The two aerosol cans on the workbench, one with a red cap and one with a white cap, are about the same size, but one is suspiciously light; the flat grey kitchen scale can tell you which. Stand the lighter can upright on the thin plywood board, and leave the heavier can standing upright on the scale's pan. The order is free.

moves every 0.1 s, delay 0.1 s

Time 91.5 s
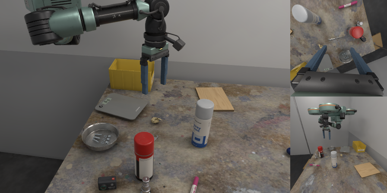C532 R507598418500600496432497427080e434544404

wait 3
R500501500e500498499
Re500497499
Re500496499
Re499496499
Re499495498
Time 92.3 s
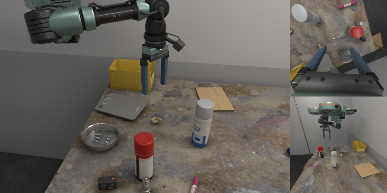C532 R507598418500600497432497427080e434542404

Re500494498
Re500493498
Re500493498
Re500492498
Re500491498
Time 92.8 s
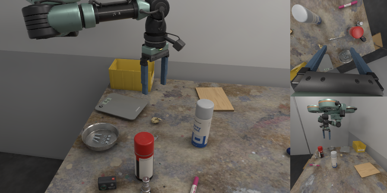C532 R507598418500600496432497427080e434538403

Re500491498
Re500491498
Re500491498
Re500491498
R500501500e500491498
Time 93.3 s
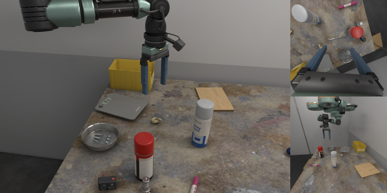C532 R507598418500600497432497427080e434533402

Re501490498
Re501489498
Re501489499
Re501491499
Re501491499
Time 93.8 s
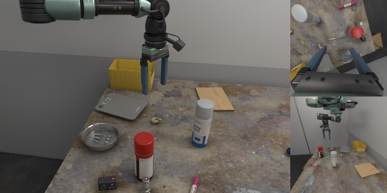C532 R507598418500600497432497427080e434527401

Re501490499
Re501490499
Re501490499
Re501489499
Re501488499
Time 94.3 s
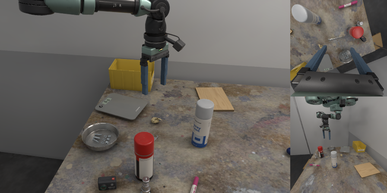C532 R507598418500600497432497427080e435522401

Re502489500
R500499500e502491500
Re502492500
Re501493500
Re501496500
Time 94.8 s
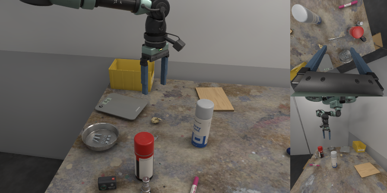C532 R507598418500600497432497427080e436517401

Re499499501
Re500494501
Re502489501
Re503491501
Re502493501
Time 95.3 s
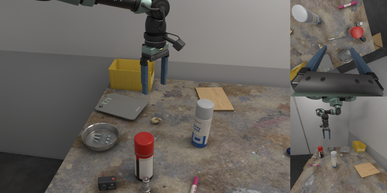C532 R507598418500600496432497427080e437513401

Re501494501
hold
Re501497501
R500499500
hold
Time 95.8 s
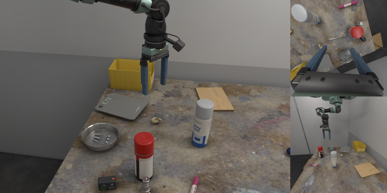C532 R507598418500600497432497427080e438511402

Re501496500
R500498500
hold
hold
R502499500
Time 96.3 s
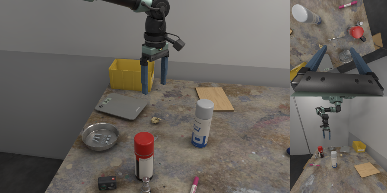C532 R507598418500600496432497427080e438510402

R508498502500498498500
R520496506499496495500e507509503
R534493511499493492500e510516505
R546490515498491489500e516521508
R555487518498491486500e519525511
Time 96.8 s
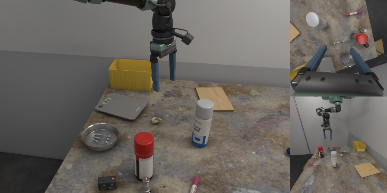C532 R521595423512599495439504421080e443516404

R561483521498491484500e521529515
R562481521497491483500e522533519
R560481520497493483500e522536524
R554483518497495484500e521537528
R546489514497498487500e518538532
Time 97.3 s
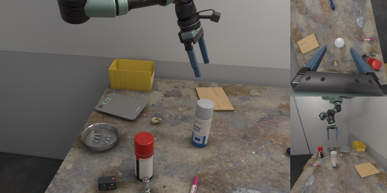C532 R554585434541591495454515412080e456534416

R535498508497501490500e514539536
R523510503497503493500e509537537
R512521499497504497500e505535538
R501531497496504502500e501532538
R490539496496504505500e497528535
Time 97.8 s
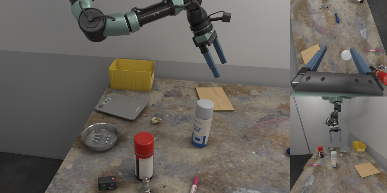C532 R565593435548587488452514414080e461553436

R483542496497504507500e493524531
R478541497497504508500e492520528
R477537498497503508500e492516523
R479531499497502507500e493511517
R485522499498501505500e495507511
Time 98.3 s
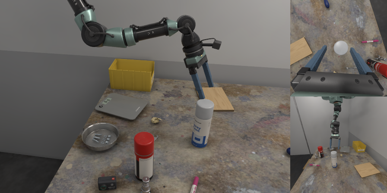C532 R554614434534592480445502416080e457563450

R491512499499501503500e498504506
hold
hold
hold
hold
R502507499
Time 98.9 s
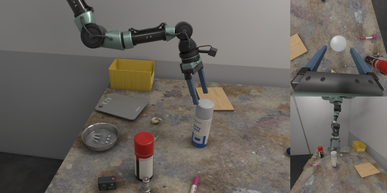C532 R551617434531593479445500417080e456564451

R503515498
R505526497
R507535496
R508539496
R508537495
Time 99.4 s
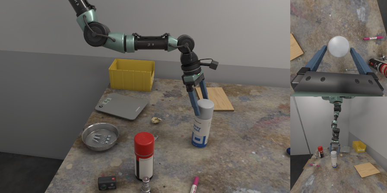C532 R554633432531593479445500417080e460562452

R506529496
R504521497
R503513499
R502507499
hold
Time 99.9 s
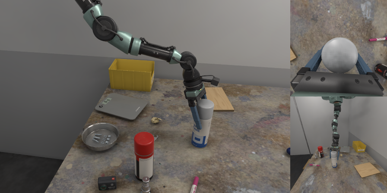C532 R557643430531593479445500417080e467558453

hold
hold
R500500500500500500460
R500500500500500500460
R500500500500500500460
R500500500500500500490
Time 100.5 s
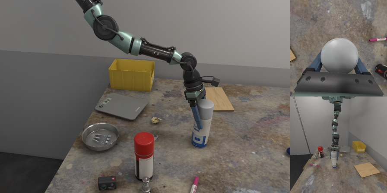C532 R557643430531593479445500417066e467558453

R500499500500500500490
R500493500500500500490
R500485500
R500473499
R500462500
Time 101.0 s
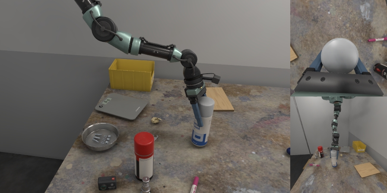C532 R557637430531593479445500417066e464560452

R500457500
R500459500
R500469500
R500480500
R500490500
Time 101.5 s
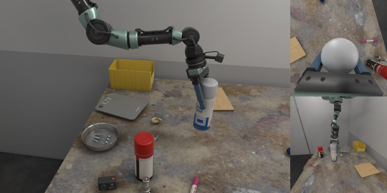C532 R557619430531593479445500417066e461561450

R500496500
hold
hold
R494499505
R485499510
R474499517
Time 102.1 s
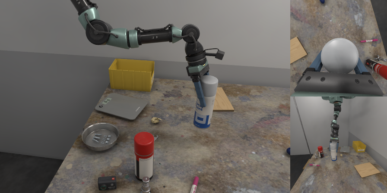C532 R555619432531593479445500417066e458563451

R465499522500501500500
R460499526500502500500
R457499528500502501500
R456500529500503501500
R456500529500503500500
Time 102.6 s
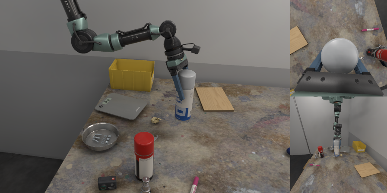C532 R534618445531593478443500418066e439574466

R456500529500503500500
R456500529500504501500
R456500529500504501500e461496546
R456500529500503500500e459491547
R456500529500503500500e458486542
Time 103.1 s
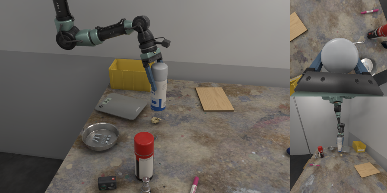C532 R510618461530593476437500422066e416574492

R456500529500503501500e457482535
R456500528500502501500e457478530
R458502527500502501500e457475524
R464506524e463476516
R471509519500501500500e471480510
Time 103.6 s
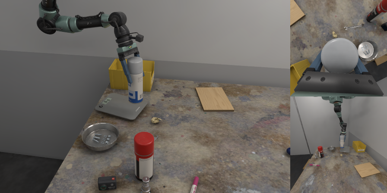C532 R487619477528593475434500425066e393561507

R482510512
R492510506
R497506502
hold
hold
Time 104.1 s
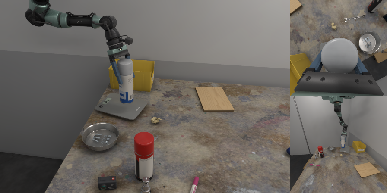C532 R480624481528593475433500426066e388558508

hold
R500505500
R500512500
R500520500e503502500
R500524501e505503500
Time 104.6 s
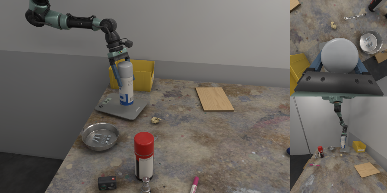C532 R480630481528593475433500426066e388559507

R500522500e504503498
R500517500e504503497
R500511500e503502499
R500506500
R499504500
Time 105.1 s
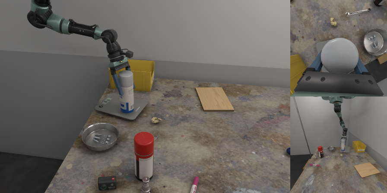C532 R480639481528593475433500426066e390560507

R499503500500500500514
R499503500
hold
hold
hold
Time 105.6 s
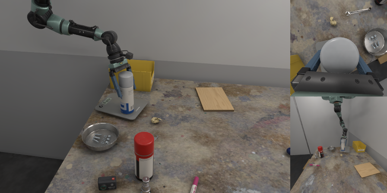C532 R480640481528593475433500426080e390560506

hold
R502493499
R505484496
R508472493e503501501
R510463491e506502502
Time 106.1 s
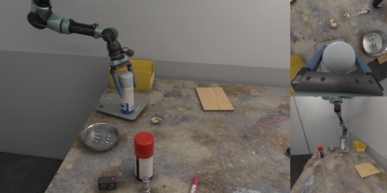C532 R482633479528593475433500426080e390561506

R512458488e510505499
R513457483500501500500e515509496
R512466471500503500500e520512494
R511479460500504500500e524514491
R509492453500505500500e525514489
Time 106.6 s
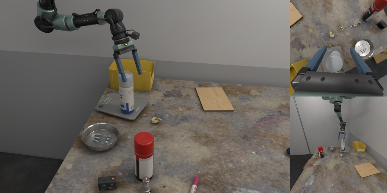C532 R488613466527593474431500428080e400566504

R507501450499507500500e524513487
R506506450499508500500e523512485
R505507449499508499500e523511483
R505507449499508499500e522510481
R505507450499508499500e522509478
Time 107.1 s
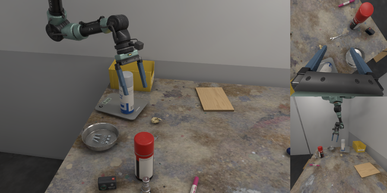C532 R492616438524592469421500439080e413573495

R505507449499508500500e522508475
R505507449499508500500
R505507450499507499500
R505507452499506499500
R505506456500505499500
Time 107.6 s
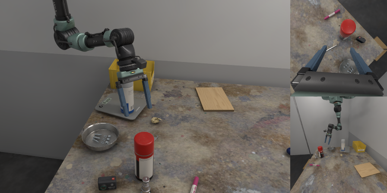C532 R494620410520592465413500451080e424576479

R505505462500504500500
R503504471499503500500
R502502481499502499500
R501501489
R500501495
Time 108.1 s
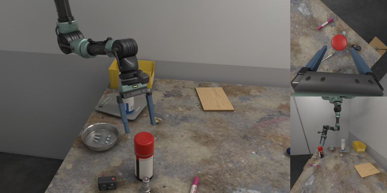C532 R496622396519591464411500455080e430575469

hold
hold
hold
R501507499
R502516496
R503527493
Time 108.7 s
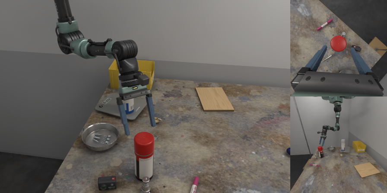C532 R496624395519591464411500455080e430575469

R504536491
R505540490
R504539491
R503531493
R503522495500500500500
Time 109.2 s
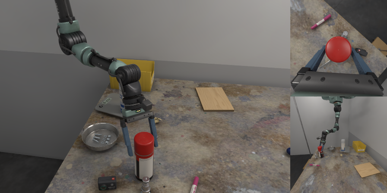C532 R498644390518591464411500455080e433574464

R502514497
R501507498
R500503499
hold
hold
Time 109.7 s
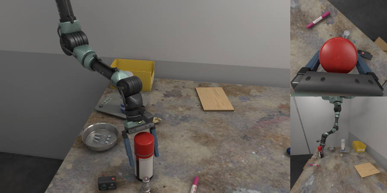C532 R499650388518591464411500455080e434574462

R500500500500500500460
R500500500500500500460
R500500500500500500460
R500500500500500500460
R500499500500500500490
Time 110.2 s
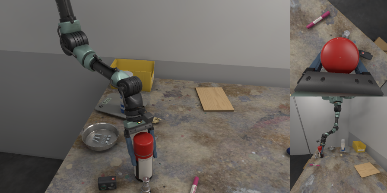C532 R499650388518591464411500455066e434574462

R500493500500500500490
R500485500500500500490
R500473500
R500463500
R500458500
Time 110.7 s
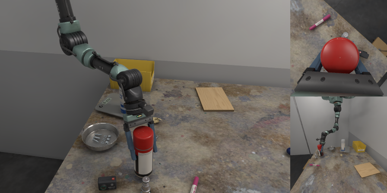C532 R499639388518591464411500455066e433574463

R500459500
R500469500
R500480499
R500490499
hold
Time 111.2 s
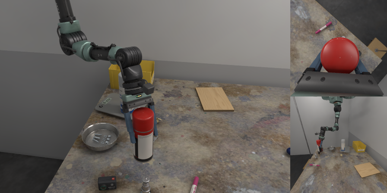C532 R499625388518591464411500455066e433574463

hold
R496499507
R490499515
R482500526
R476500535
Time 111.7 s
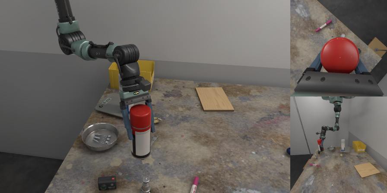C532 R495625395518591464411500455066e429575470

R472500541e477501544
R470499543
R471499543
R471500543
R470500544
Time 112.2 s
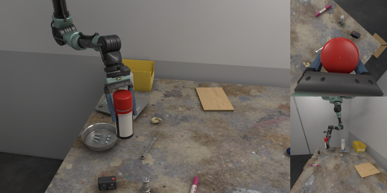C532 R479624418519591464411500455066e414573495

R471500544e460480533
R471500543e455476526
R471500543500498500500e453472521
R472500544500492500500e446468509
R474500544500487500500e439466492
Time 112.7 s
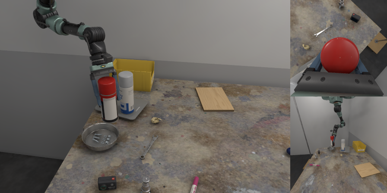C532 R463625443521591464413500450066e388558509

R476500540500484501500e443466479
R478500537501482501500e451467472
R481499535501482500500e459469467
R484500533500483500500e466473463
R487500530500484500500e476481458
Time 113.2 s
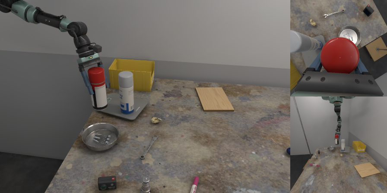C532 R451624464531591473434500425066e362540493

R489500526500485501500e484490437
R492499526500486500500e494497425
R493499529501484500500e501498443
R495500533501483500500e504500468
R499500535500482500500e509507476
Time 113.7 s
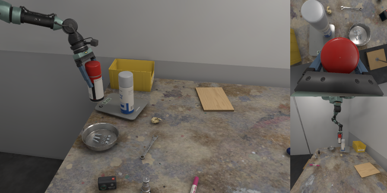C532 R447625480537591484459500409066e359537464

R503499536500482500500e514514476
R507499536500482500500
R511499535501482500500
R518499533501482500500
R526500531500482500500
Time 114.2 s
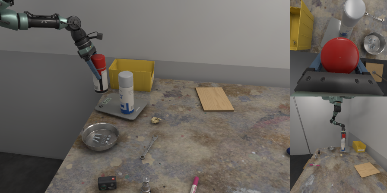C532 R452625499541591497493500400066e368548456

R535500526500482500500e532533504
R539501520500484500500e533531507
R536504513500488500500e530525507
R527508507501493500500
R513511503
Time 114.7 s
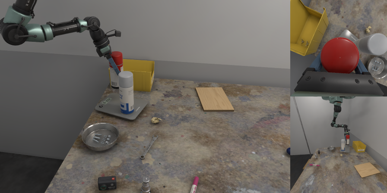C532 R471627509540591508519500402066e385563459

R503510500
R500505499
hold
R500499500
hold
R500501500
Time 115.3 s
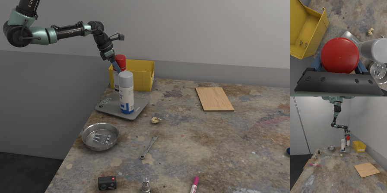C532 R472630509540591508519500402066e386564460

R499507500
R500514500
R500521500
R500525500
R500522500e503502504
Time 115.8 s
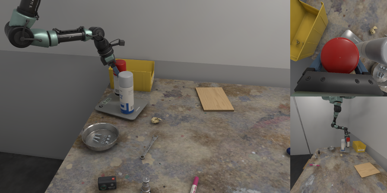C532 R472640509540591508519500402066e388565460

R500516500e501501504
R499509500
R499505499
R500503499
R500503500499499500514
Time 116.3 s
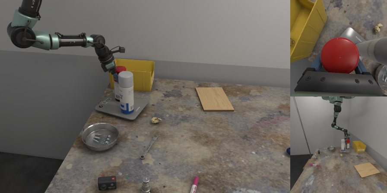C532 R472645509540591508519500402066e388566461

hold
R500502500500500500500
hold
hold
hold
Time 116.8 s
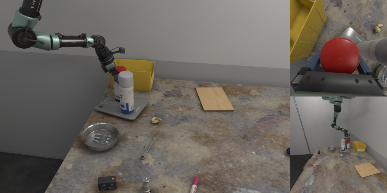C532 R472646509540591508519500402080e389566461

R499500500500500500460
R500500500500500500460
R500500500500500500460
R500500500500500500490
R500497500500500500490
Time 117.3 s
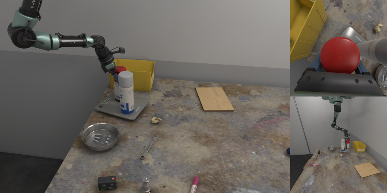C532 R472646509540591508519500402066e389566461

R500492500500500500490
R500484500
R500474500
R500467500
R500465500e494497500
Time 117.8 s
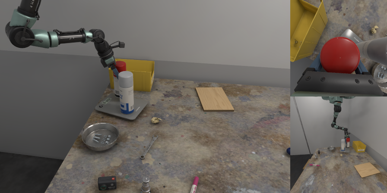C532 R472635509540591508519500402066e387564459

R500468500e495497501
R500477500e498498500
R500486500e499499500
R500493500
R500498500
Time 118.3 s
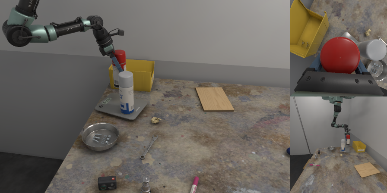C532 R472624509540591508519500402066e385564460

hold
hold
R504492503
R510484506
R518475508
R526469510500501500500
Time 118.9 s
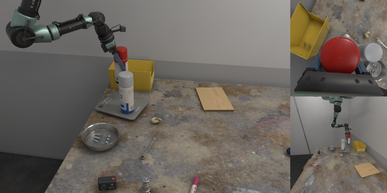C532 R476618511540591508519500402066e390567462

R535466510500502500500
R540467508501503500500
R543469506501503500500
R545472505500503500500
R547475503500503499500
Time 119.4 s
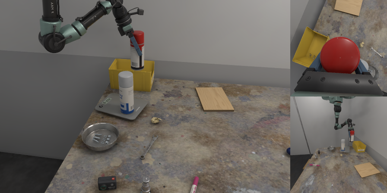C532 R498601515539592506515500401066e417575474

R548476502500503499500
R549478500500504499500
R549479500500504499500
R549480499500504499500
R550481499501503499500
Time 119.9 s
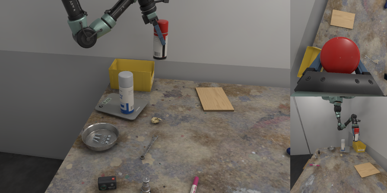C532 R526590516540591503507500400066e445572483

R551482498501503499500
R551483498500503500500
R551484497500504499500
R551485497500504499500
R551485497500503499500
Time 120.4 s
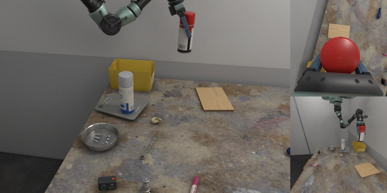C532 R554581514540592500501500400066e468560488

R551485497500503499500
R551486496
R550487496500502499500
R545488497
R537489499501501499500
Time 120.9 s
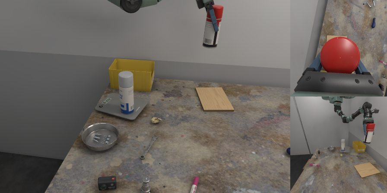C532 R582574512540592498496500400066e487537491

R526492499
R516495499
R507497499
R502498500
hold
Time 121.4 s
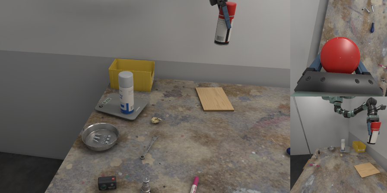C532 R590572511540591499496500400066e493526492

hold
hold
R499502500
R500506500e500506500
R500511500e501512500
R500515500e501517500
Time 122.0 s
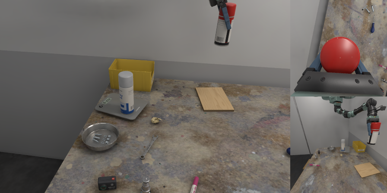C532 R590574512541591499496500400066e492529492

R500518500e500520500
R499522500e500522500
R499525500e499522500
R500522500e500520500
R500518500e500519500
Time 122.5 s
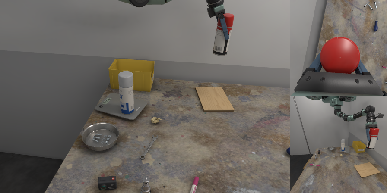C532 R590587512541591499496500400066e492541492

R500517500e500519500
R499517500e500519500
R499517500e500518500
R500517500e500517500
R500517500e501518500
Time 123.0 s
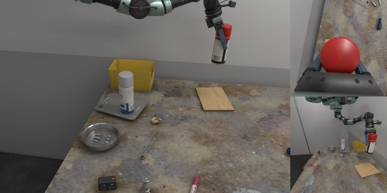C532 R590597512541591499496500400066e492551492

R500518500e500520500
R500518500e500520500
R499519500e500520500
R499518500e500518500
R500515500e500516500
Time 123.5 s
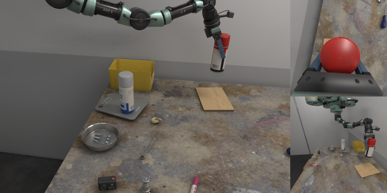C532 R590608512541591499496500400066e492562492

R500515500e501517500
R500517500e500519500
R500519499e500520500
R499518500e500520500
R499517500e500519500
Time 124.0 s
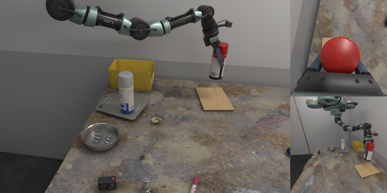C532 R590619512541591499496500400066e492573492

R500517500e500518500
R500517500e501518500
R500518500e500519500
R500517500e500519500
R499513500e501518500
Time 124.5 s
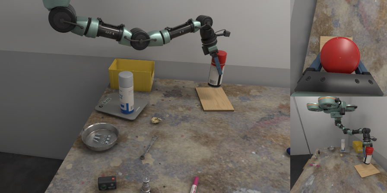C532 R590629512541591499496500400066e492583492

R499507500e501513500
R500503500e501505500
R500500500
hold
hold
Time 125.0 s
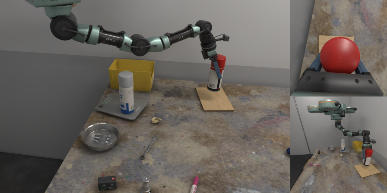C532 R590632512541591499496500400066e493587491

hold
R500505500
R500512500
R499521500
R500525500
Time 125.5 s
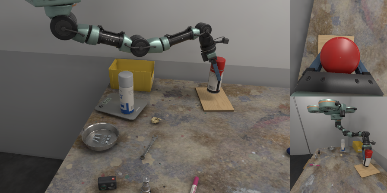C532 R590638512541591499496500400066e492588491

R500523500
R499518500
R499512500
R500507500
R500504500
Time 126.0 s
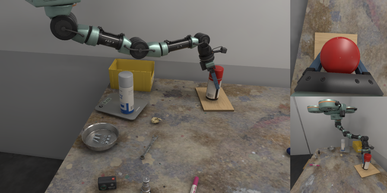C532 R590647512541591499496500400066e491590491

R500503500500500500514
hold
hold
hold
hold
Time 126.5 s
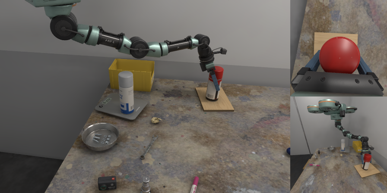C532 R590648512541591499496500400080e491589492

hold
R499493500
R499485500
R498474500
R496465500
R496458500
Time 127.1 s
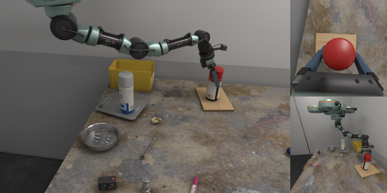C532 R589639512541591499496500400080e491590491

R496454500
R496453500
R496456500
R497461501
R497469501
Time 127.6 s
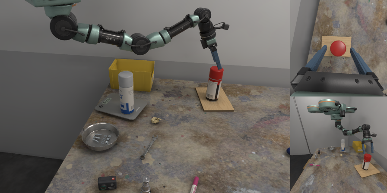C532 R587614512541591499496501400080e494582491

R498479500
R499487500
R500494500
hold
R500500500
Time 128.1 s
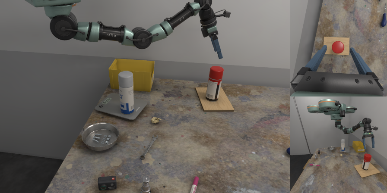C532 R586606512541591499496500400080e495579492

hold
hold
hold
hold
hold
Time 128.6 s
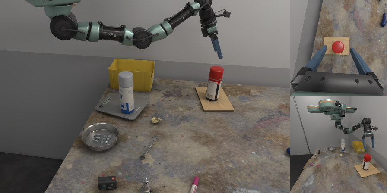C532 R586606512541591499496500400080e495579492

hold
hold
hold
hold
hold
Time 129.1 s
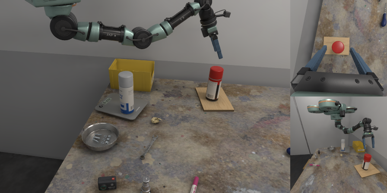C532 R586606512541591499496500400080e495579492

done
